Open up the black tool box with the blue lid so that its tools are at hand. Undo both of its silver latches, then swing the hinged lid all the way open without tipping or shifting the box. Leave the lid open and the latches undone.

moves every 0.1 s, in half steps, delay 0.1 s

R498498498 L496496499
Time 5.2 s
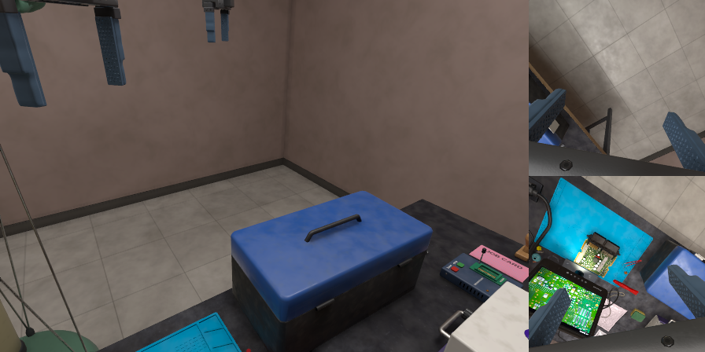C526 R451518331500600500520500598110e379480229 L467510491500600500520500598110e371440574

R498500498 L496500499
R496510499e507516505 L496508499e514502489
R495522497e507530505 L498520498e514514489
R497534496e507542505 L498532498e514526489
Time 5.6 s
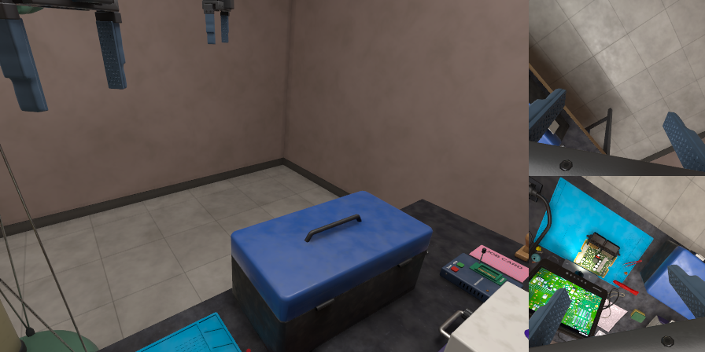C526 R451520331500600500520500598110e379481229 L467512491500600500520500598110e371441574

R498540498e509546505 L498540498e514530489
R498552498e509552505 L496552499e515536491
R498546498e507550505 L496546499e515534491
R496538499e507546505 L496536499e514530489
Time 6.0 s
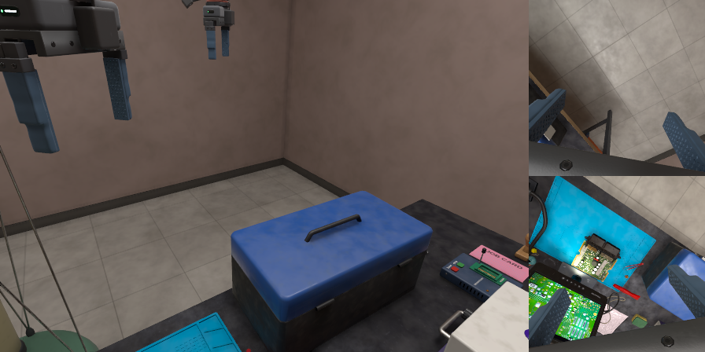C526 R452530331499600500520500598110e379490229 L467523491500600500520500598110e371450573

R496538499e507546505 L496536499e514532489
R496538499e507546505 L496536499e514532489
R498540498e507548505 L496540499e514532489
R498542498e507548505 L498540498e514532489
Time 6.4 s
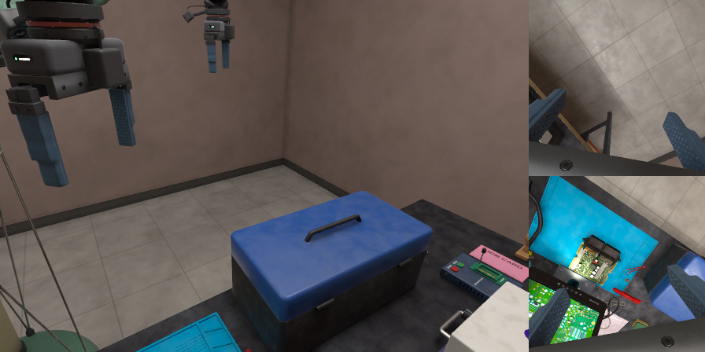C526 R451540331500600500520500598110e379501228 L467533491500600500520500598110e371461574

R498540498e507546505 L498538498e514534489
R498542498e507548505 L496540499e515536491
R498538498e507546505 L496536499e513532492
R496536499e507544505 L496534499e512530490
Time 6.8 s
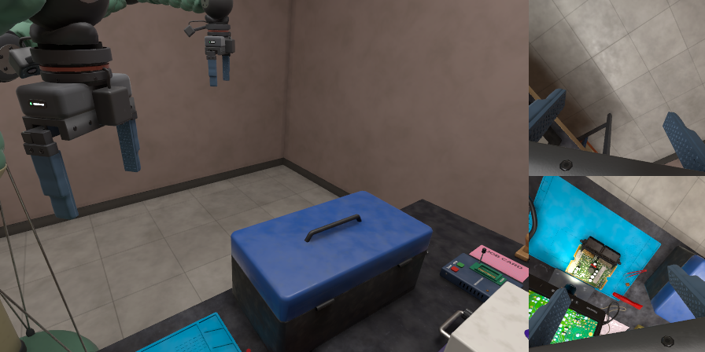C526 R452548331500600500520500598110e379508229 L467541491500600500520500598110e371468574

R496540499e507548505 L496538499e514532489
R498538498e507546505 L498538498e514530489
R498538498e507544505 L498538498e514532489
R498536498e507546505 L498536498e512534490
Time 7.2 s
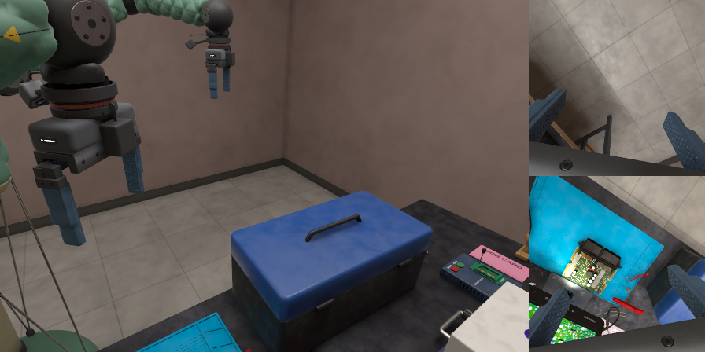C526 R451558331500600500520500598110e379520229 L467551491500600500520500598110e372479573

R498528498e507542505 L496526499e510532490
R498518498e507530505 L496516501e510518490
Le513502492
R496498499 L496498499
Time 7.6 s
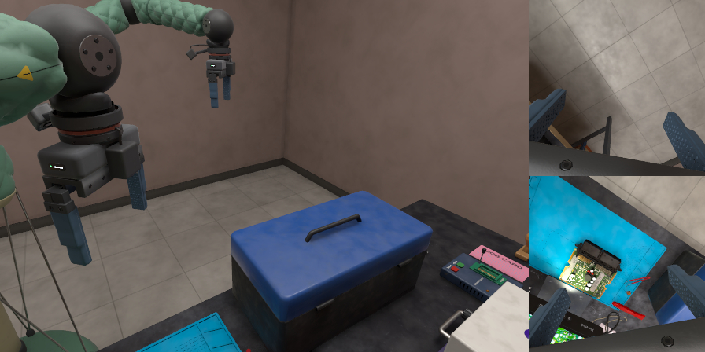C526 R452563331500600500520500598110e379525229 L467555491500600500520500598110e371485573

hold
hold
hold
R521500506500506500500 L504502479498500498500
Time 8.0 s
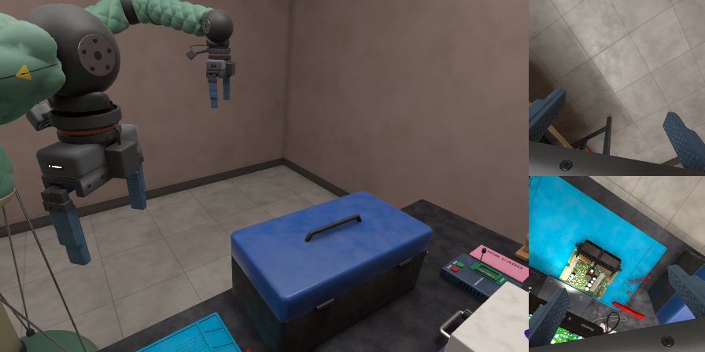C526 R451562331500600500520500598110e379525229 L467555491500600500520500598110e371485573

R546504518500512498500 L513508459495498497500
R570508528500514498500 L524514437493498497500
R587510536500516498500 L529518422493498497500
R594510538500516498500 L528518418493498495500
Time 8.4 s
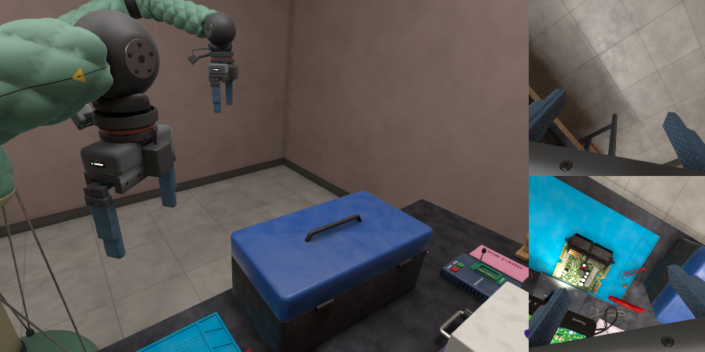C526 R466564337500600499529501596110e390525237 L472559479502600496518504598110e380478566

R592508541500516498500e571498571 L526518416493498495500
R592508541499516496500 L526518416491498495500
R592506541499516496500 L526518416491498495500
R592510541497518496500 L528520416491498493500
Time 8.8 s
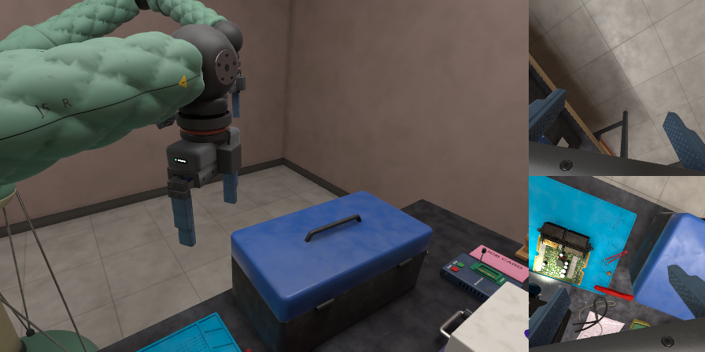C526 R486567346501600499541501591110e403525251 L479564461504599491517508598110e392471555

R594510538497518496500 L528522418491498493500
R596512540499520496500e562504589 L530524416491498495500
R596512540499520496500 L530526418491496495500
R594512538499522496500 L528526418489496494500
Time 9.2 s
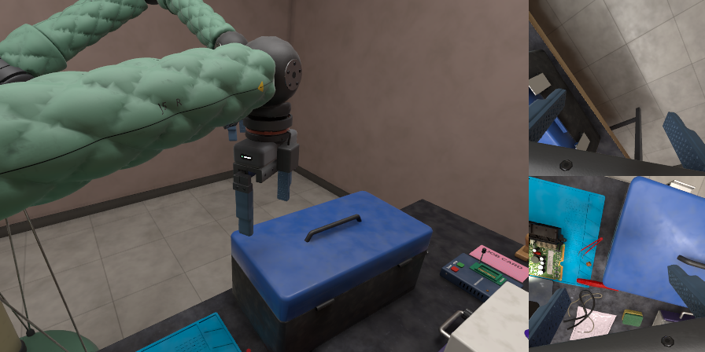C526 R505569353501600497552501585110e412525264 L485569446507599486516513598110e401469546

R592514539499522496500 L527526420488498492500
R592516541497526494500 L527530420488498492500
R592516541497528494500e551508619 L527534420486496492500
R590520537497532494500e548508626 L529538420484496493500
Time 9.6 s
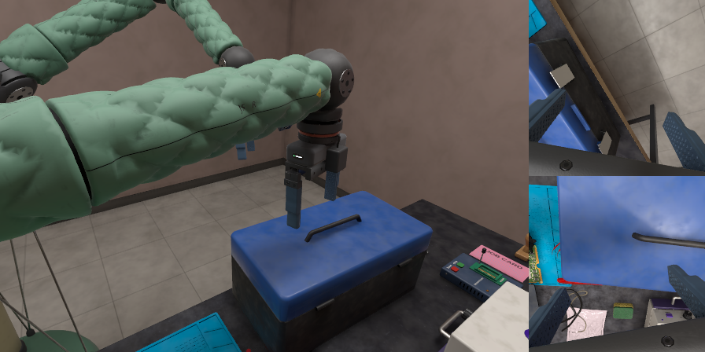C526 R528574363503600495568502573110e425526288 L492577427513597477514521597110e415469532

R583520532499534494500e542514623 L526542427484496493500
R563518526499532494500e533520608 L520542440486494492500
R544514517497526494500e524512591 L516536453486494490500
R526512510497518496500e515518573 L508530466489496494500
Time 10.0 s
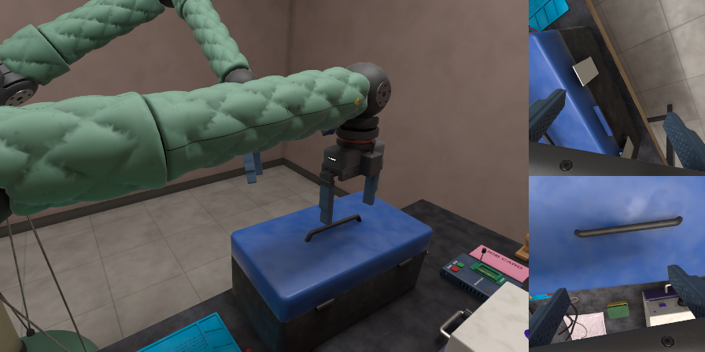C526 R543579369504600493583501556110e431527307 L498587414519593468512530595110e424472523

R517506505499512496500e512514559 L504522479493498495500
R507504503500508498500e511512549 L502512487
R500500500e507516537
Re507514531 Le514526502
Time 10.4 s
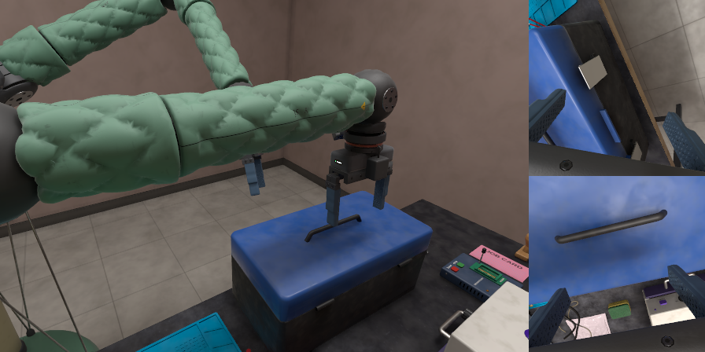C526 R545580370504600492586500550110e432527311 L499591412521591465511533594110e426473521

R498498498
hold
hold
hold
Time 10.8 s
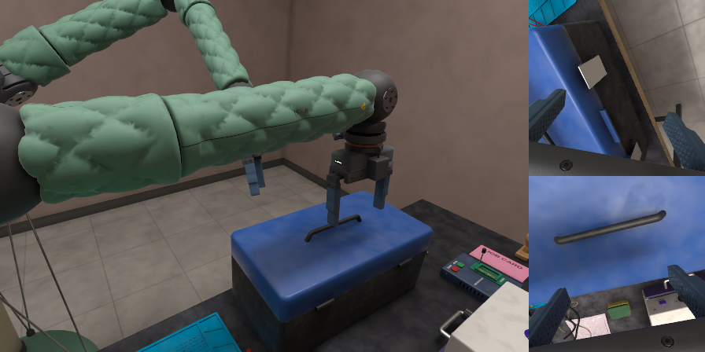C526 R546580371504600492586500550110e432528311 L499591412521591465511533594110e426475522

R495496497 L495494497
R493494495 L493492497
L495494497
hold
hold
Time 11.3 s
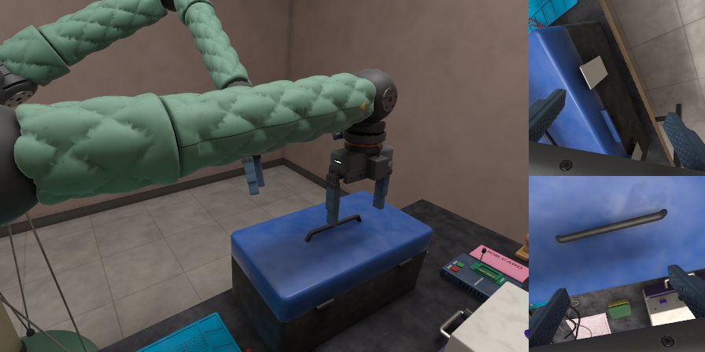C526 R545580370504600492586500550110e432528310 L498590411521591465511533594110e426474522

R498500498 L496498499
R498520498 L495502495496492503500
R498542498 L492508491495484507500
R500552500502500500500 L490516488495476509500
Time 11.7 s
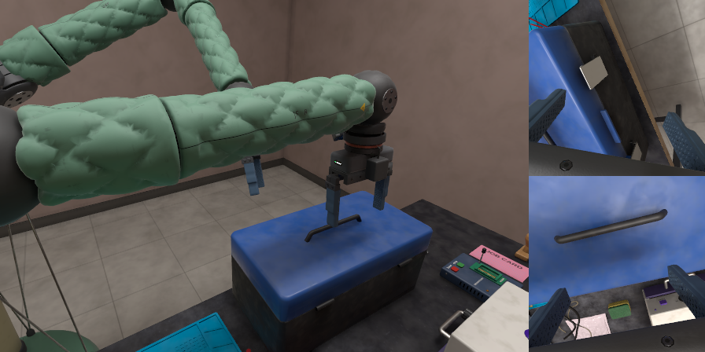C526 R545582370504600492586500550110e432529310 L498590411521591465509534594110e426474521

R502550500 L489522486494468511500
R500538498 L487524484492464514500e525526481
R498528498 L487524484492466514500e527538489
R498516500 L488524488492466514500e525526481
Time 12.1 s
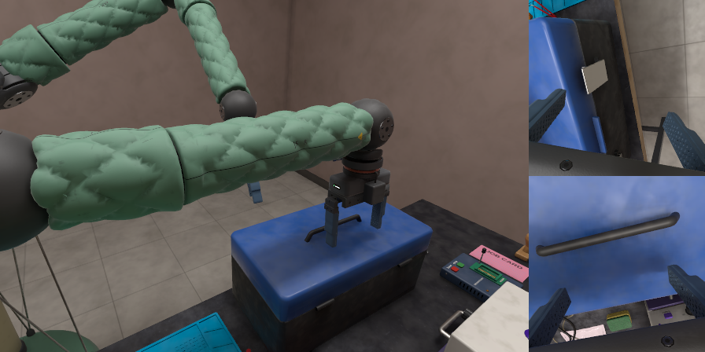C526 R546593370504600493586500550110e432535311 L497595408521591465486538591110e428473517

R496510501 L487520486492466512500e525528481
R496508499 L487520484492468512500e525540494
R495510497 L489520486493474509500e525540492
R496510499 L498520486497484505500
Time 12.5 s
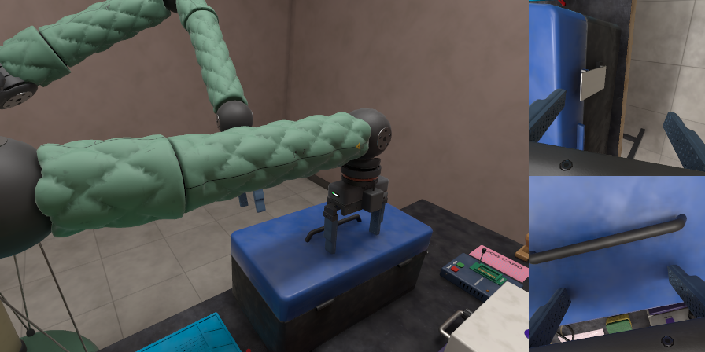C526 R546596370504600493586500550110e432537311 L495601406521591465461541582110e431476515

R496512499 L502522486
R497516496 L504522487
R499522496 L502522489
R499528494 L501518494
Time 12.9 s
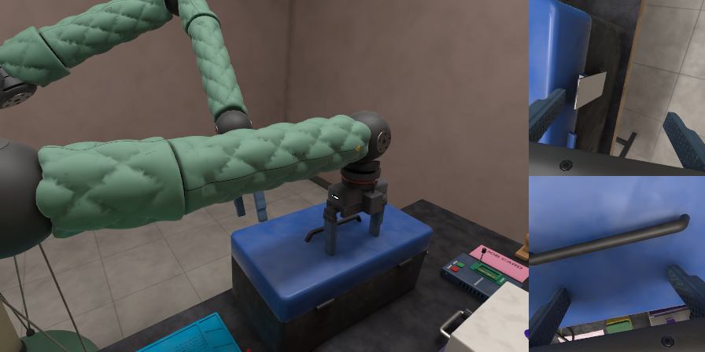C526 R546597370504600493586500550110e432538312 L495606403521591465454541579110e435479510

R501532492 L502518498
L500516500
L498514500
L495508505
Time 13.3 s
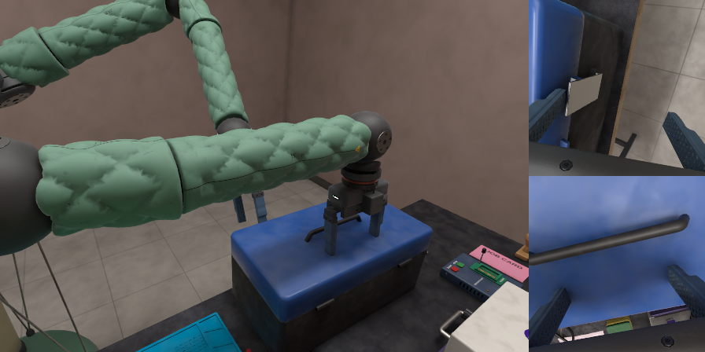C526 R546597370504600493586500550110e432538313 L495610403521591465454541579110e436481509

L490506512
L487508519502500502500
L484510523
L489504516
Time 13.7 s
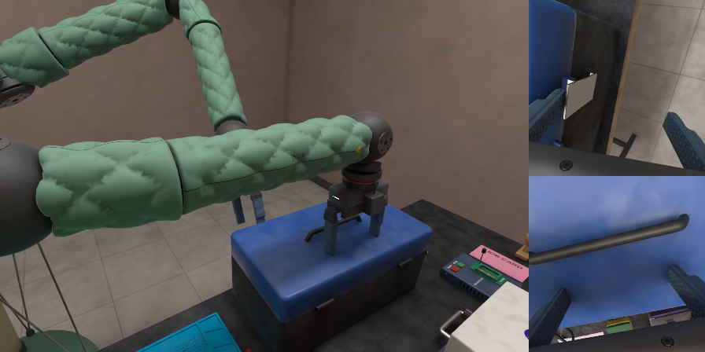C526 R546597370503600494586500550110e432539314 L494612405521591464454542578110e436481510

L488506514
L487512517
L485518521
L484524523
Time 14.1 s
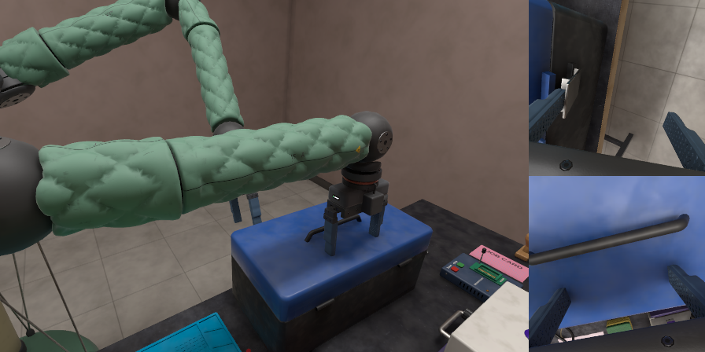C526 R546597370503600494586500550110e432539313 L492614409521591465454541579110e434481513

L485528521
L488528514
L492528510
L495524507
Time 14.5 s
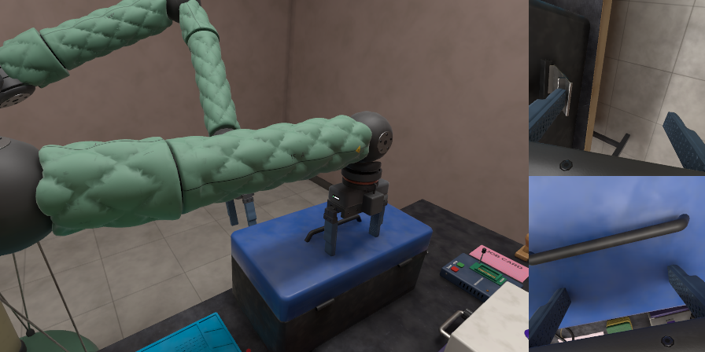C526 R546597370503600494586500550110e432539313 L489621414521591465454541579110e435484514

L497516505
L505488507
L520462513
L547446522
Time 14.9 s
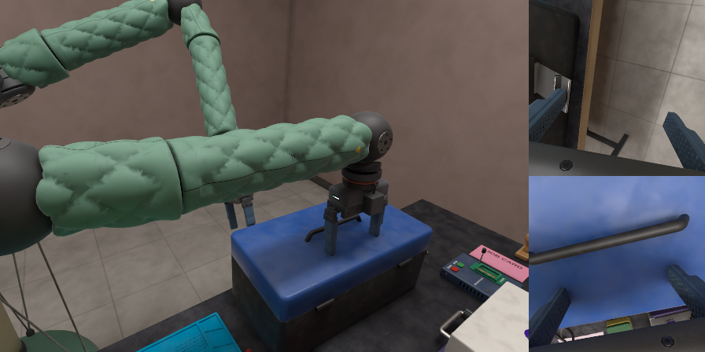C526 R546597370503600494586500550110e432539313 L489623415521591465454541579110e435485515

Re503516520 L572446530
L589454533
L597464532e507542517
L601470531e511542506
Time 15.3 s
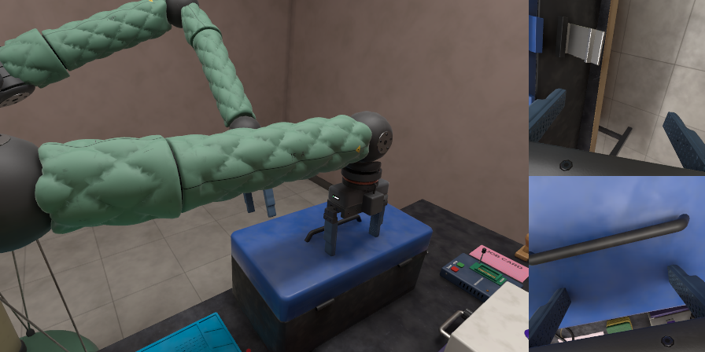C526 R546597370503600494586500550110e432538313 L503612421521591465454541579110e432487523

L600466529
L603468531
L600470529
L585482520e529530469
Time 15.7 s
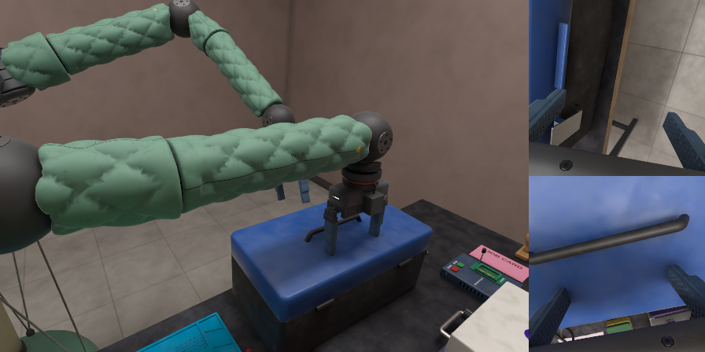C526 R546597370503600494586500550110e432538313 L525606428520591465454541579110e433494524

L569494510e530510452
L549502502e530502448
L530506495e523504457
L513504496e516508473
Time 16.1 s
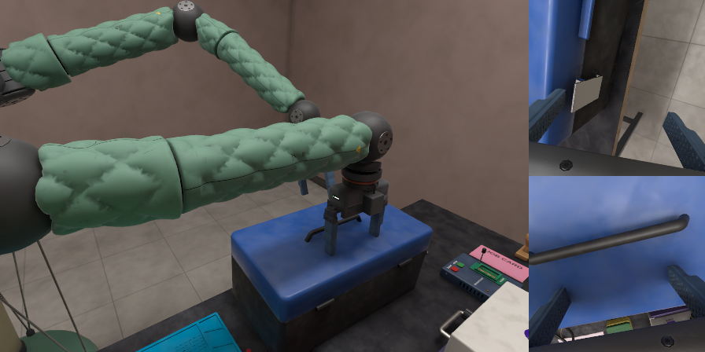C526 R546597370503600494586500550110e432538313 L540604431520591465454541579110e438496518

Le510510486
hold
L498498498
hold
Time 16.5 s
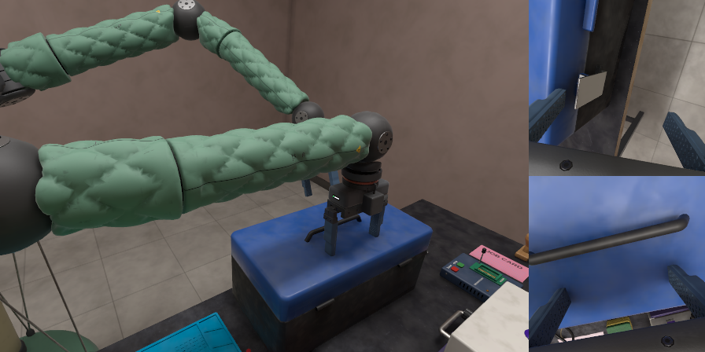C526 R546597370503600494586500550110e432538313 L542605431521591465454541579110e439495515

hold
hold
L500498498
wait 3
L499508496e513514483
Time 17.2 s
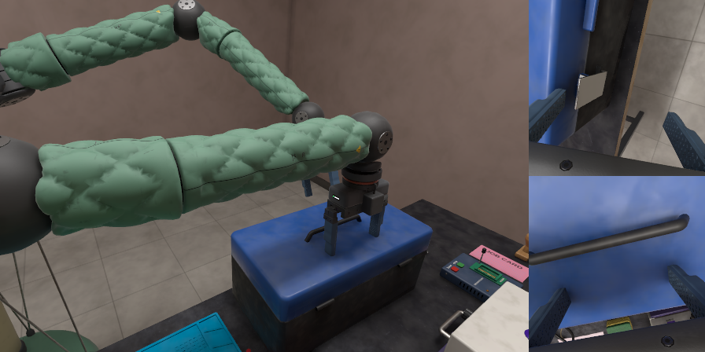C526 R546597370503600494586500550110e432538313 L542605431521591465454541579110e439495515

L501516494e516512475
L501518494e516512475
L500516498e515514479
L498520498e515516479
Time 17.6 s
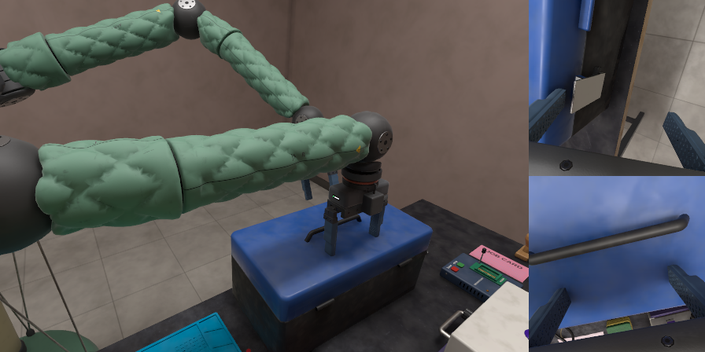C526 R546597370503600494586500550110e432538313 L543609431521591465454541579110e440494511

L496514501e511512484
L493510505
L490506514
L487508519
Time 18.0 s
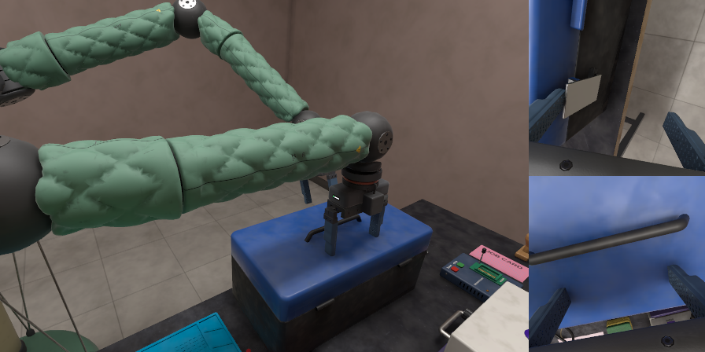C526 R546597370503600494586500550110e432538313 L543611430522591464454542578110e441493510

L484510523
R500532490 L485510521
L489508516
R501532492 L487512519
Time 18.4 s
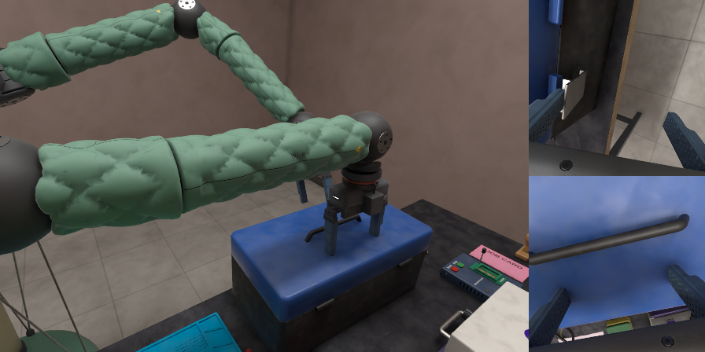C526 R546597370503600494586500550110e432538313 L540613436521591465454541579110e439494514

L485518521
L485524521
R501530494 L485526521
R497520496 L489528516e508520497
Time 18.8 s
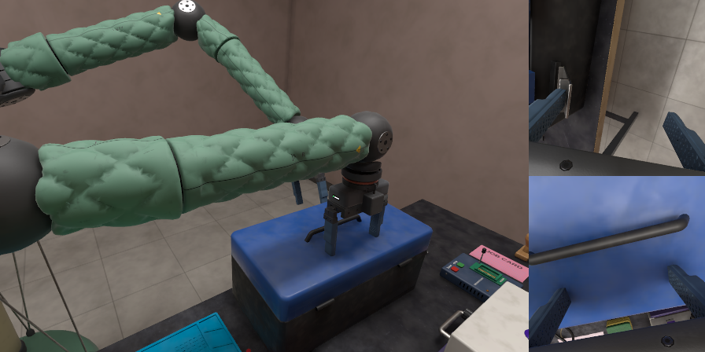C526 R546597370503600494586500550110e432538313 L537618440521591465454541579110e438495517

R496506499 L492528512e513516483
R495480497 L495522505e515516481
R494452501 L496508503e513514483
R484424515495498495500 L500486512e509512492
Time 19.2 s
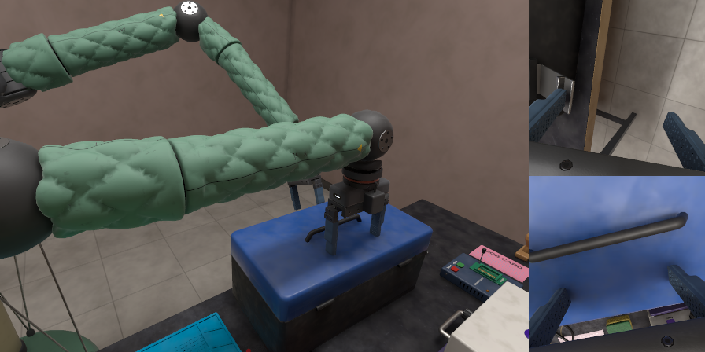C526 R547595370504600493586500550110e432537312 L536623442521591464454542579110e438496516

R473418533491498493500 L508464525e506508497
R461448556484500491500 L525436536
R453482571480500487500e508480545 L540420542
R449504580478500488500 L552416544
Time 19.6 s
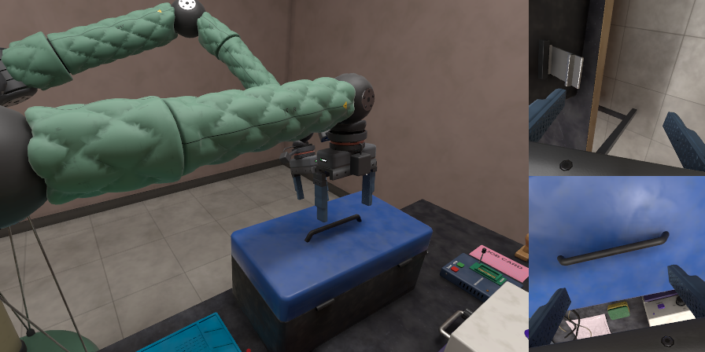C526 R539583381511598483586500551110e432527312 L542612449521591464454541579110e435492520

R451504580478500488500 L560420542
R449508580480500487500 L566422541
R449510580478500488500 L568424541
R452516573475500486500e508502580 L566424539
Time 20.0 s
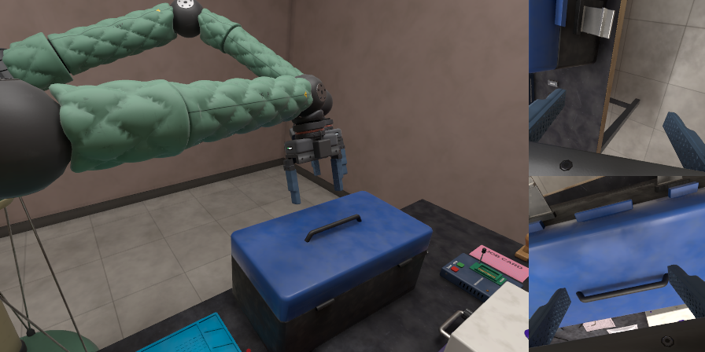C526 R529585398520592467586500551110e433524321 L556596458521591465454541579110e435493521

R455526569475500486500e507506584 L564424540
R469552546482500489500e506528570 L557430535e537530455
R483576521491500495500e505552550 L547442526e537522445
R497578496498500498500e504558532 L538454518e535520445
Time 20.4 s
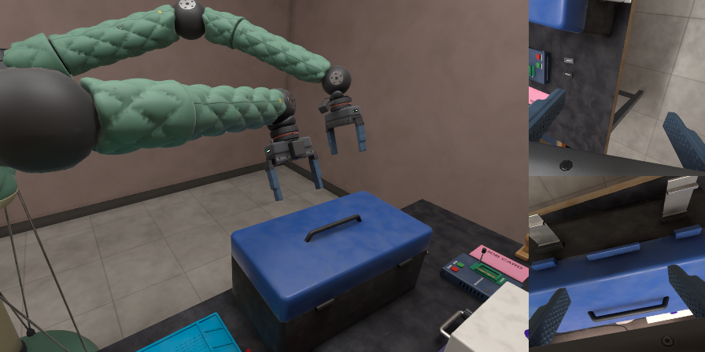C526 R523593409527585455586500551110e434524331 L568584466520591464454541579110e437494518

R505560483 L524468512e531522454
R503544483 L511480506
R502528489
R501518494
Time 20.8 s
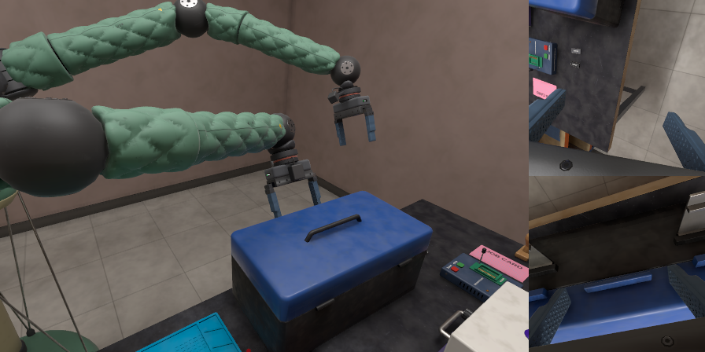C526 R524606407527585455586500551110e434531331 L573579468521591465454541579110e439492512

R499512494 L496496501
R499506496
hold
hold
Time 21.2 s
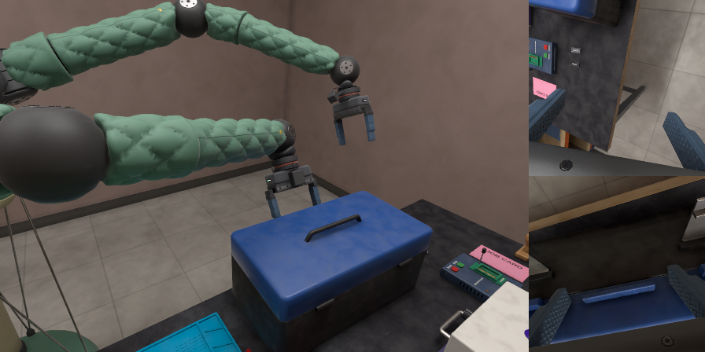C526 R525609406527585455586500551110e435534331 L573579469521591465454541579110e439492512

hold
hold
R496496499
hold
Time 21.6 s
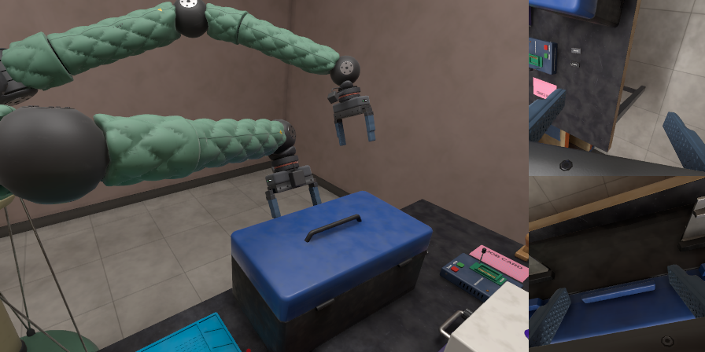C526 R525609406527585455586500551110e434534331 L573579468521591465454541579110e439492512

L494494501
hold
hold
hold
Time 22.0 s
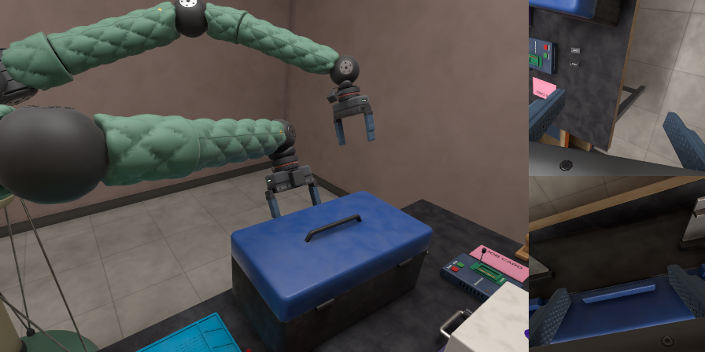C526 R525609406527585455586500551110e434534331 L572578469521591465454541579110e439492513

R498496498500500500460
R498496498500500500460
R498496498500500500460
R498496498500500500460
R498496498500500500490
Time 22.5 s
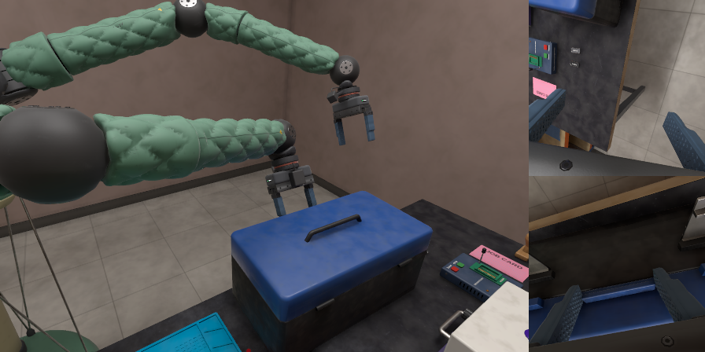C526 R525609406527585455586500551080e434534331 L572578469521591465454541579110e439492512

R498496498500500500490
R498492498500500500490
R497482496
R499466496502500500500
R501450492502500500500
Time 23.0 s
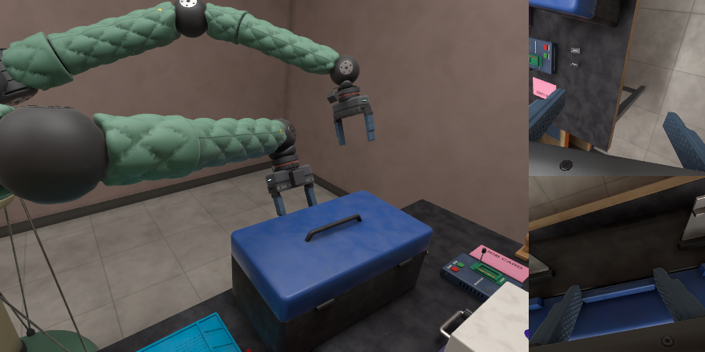C526 R525607406527585455586500551080e434532330 L573579469521591465454541579110e439492512

R502436487502500500500e502482512
R507424481502500502500e499470508
R512412474502500502500
R516408465504500501500
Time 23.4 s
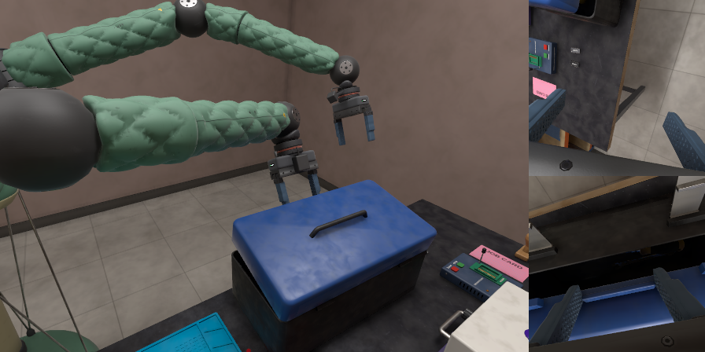C526 R526596404525587457586500551080e434527328 L572579469521591465454541579110e439492513

R523408455504500501500
R527410447504500501500e497472496
R531420442504500501500e495474497
R533424435504500501500
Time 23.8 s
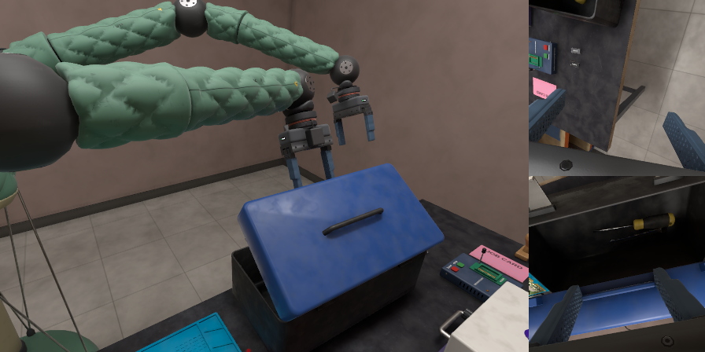C526 R532575394523589461586500551080e432516321 L572578469521591465454541579110e439492513

R536432429504500501500
R540440424504500501500
R541450422504500501500
R543458418504500501500e502502510
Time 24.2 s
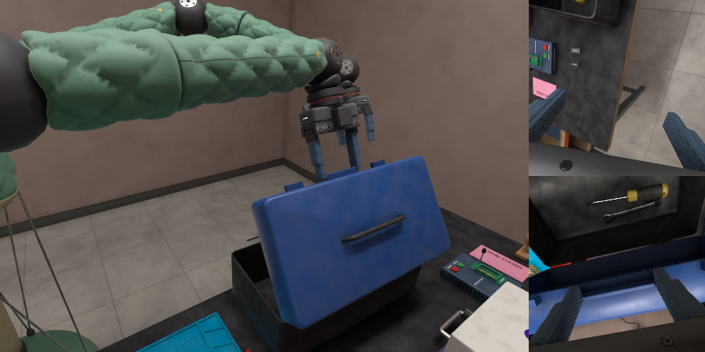C526 R540563381521591464586500551080e431512316 L573578469521591465454541579110e439492513

R546466413504500501500e505506517
R546476413504500501500e508514525
R544486417504500501500e507518531
R538492426504500501500
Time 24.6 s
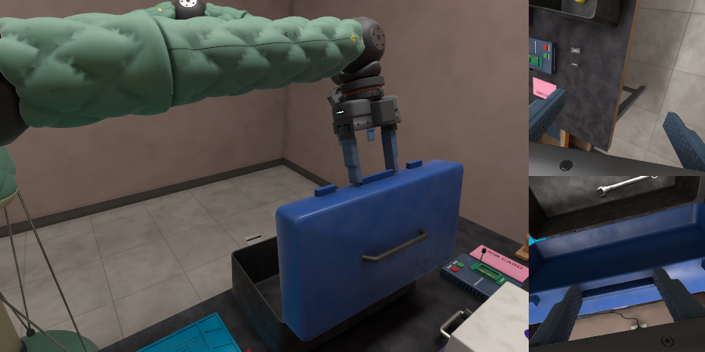C526 R550557363519593467586500551080e430511313 L572578469521591465454541579110e439492513

R531498436
R525500447500500498500
R517502460
R511502470500500498500
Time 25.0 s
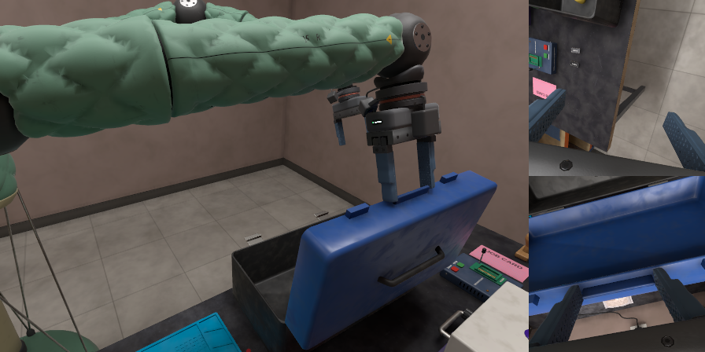C526 R558558350517594471586500551080e431513313 L573579469521591465454541579110e439492513

R504500479
R502500486
R498498490498500498500
R497498494
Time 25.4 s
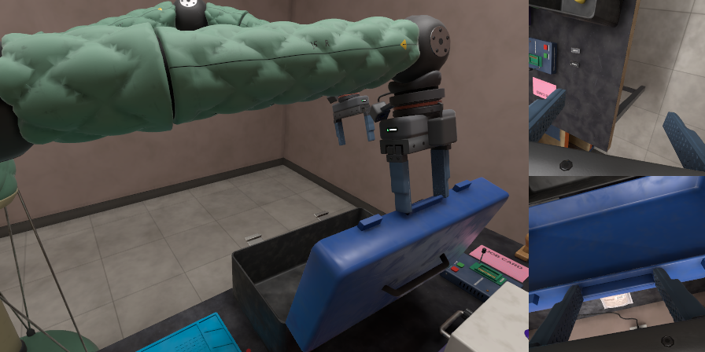C526 R561559345517594472586500551080e431514314 L572578469521591465454541579110e439491513

hold
hold
hold
R493496497498500498530
hold
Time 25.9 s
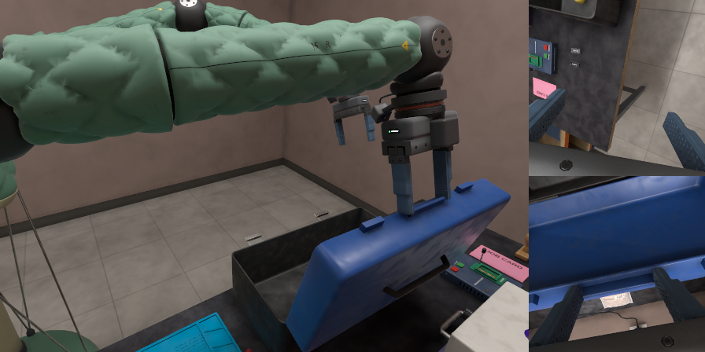C526 R561559345517594471586500551080e431514315 L572578469521591465454541579110e439492513

hold
hold
hold
hold
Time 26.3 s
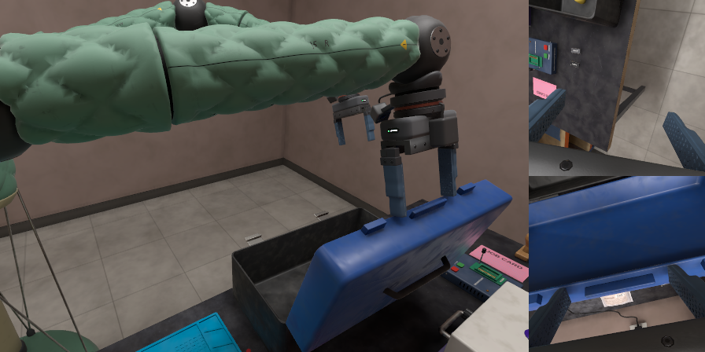C526 R561558345517594471586500551110e431514314 L572578469521591465454541579110e439492513

R494488503
R488466510
R473440519
R452424529e496468515
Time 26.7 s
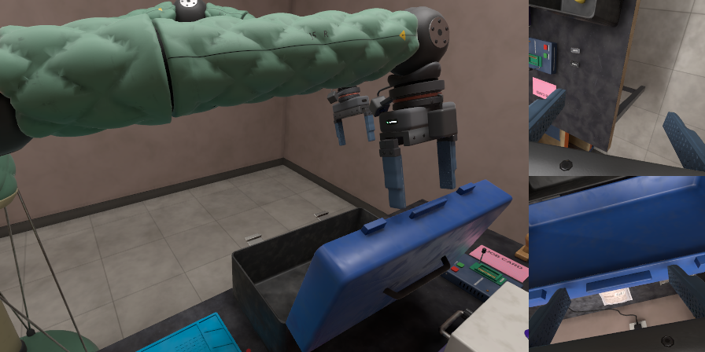C526 R560554347518594470586500551110e431513314 L573579469521591465454541579110e439492513

R431422536
R413436539
R411452538
R421464534
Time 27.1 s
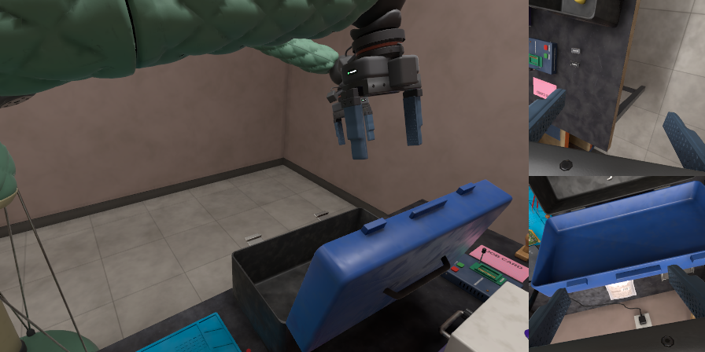C526 R545540354518594470586500551110e427503305 L572578469521591465454541579110e439492513

R434472528e497492494
R449478521e498496500
R466484512e504502510
R483492505e507510517
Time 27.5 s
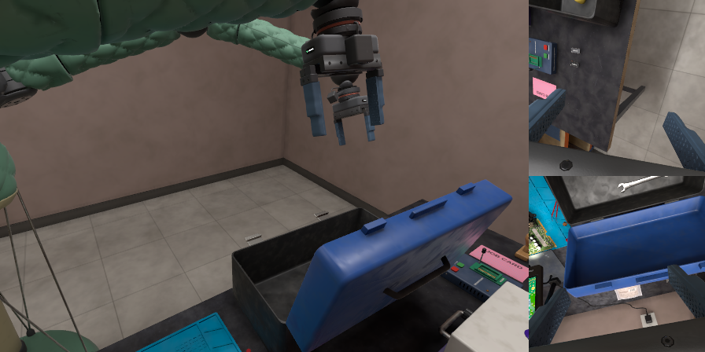C526 R532535360518594470586500551110e423499297 L573579469521591465454541579110e439492513

Re510512523
hold
hold
hold
hold
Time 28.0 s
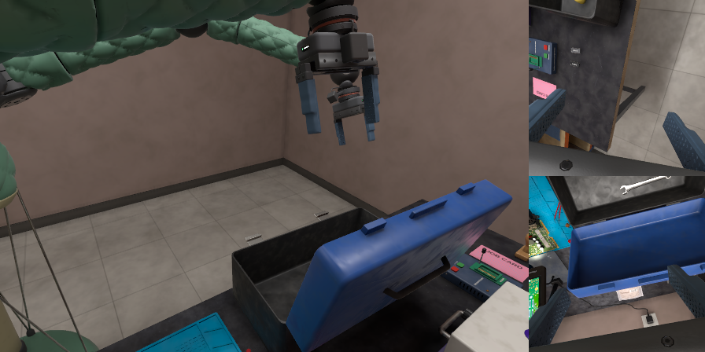C526 R531534360517594470586500551110e423498296 L572578469521591465454541579110e439492513

hold
hold
hold
hold
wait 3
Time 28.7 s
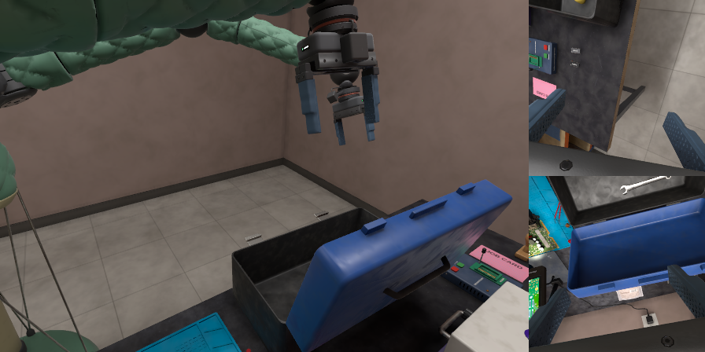C526 R531534360517594470586500551110e423498296 L572578469521591465454541579110e439492513

hold
hold
hold
hold
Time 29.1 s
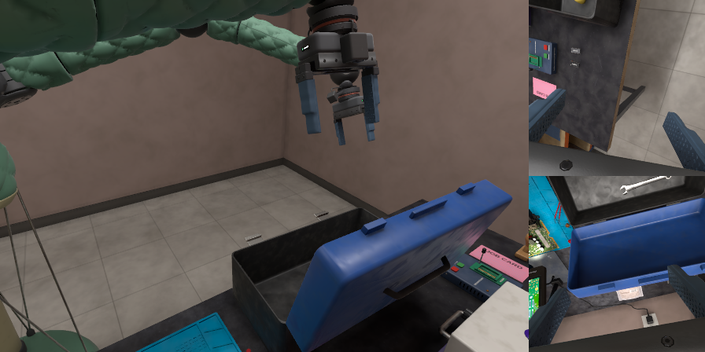C526 R531534360517594470586500551110e423498296 L572578469521591465454541579110e439492513

done
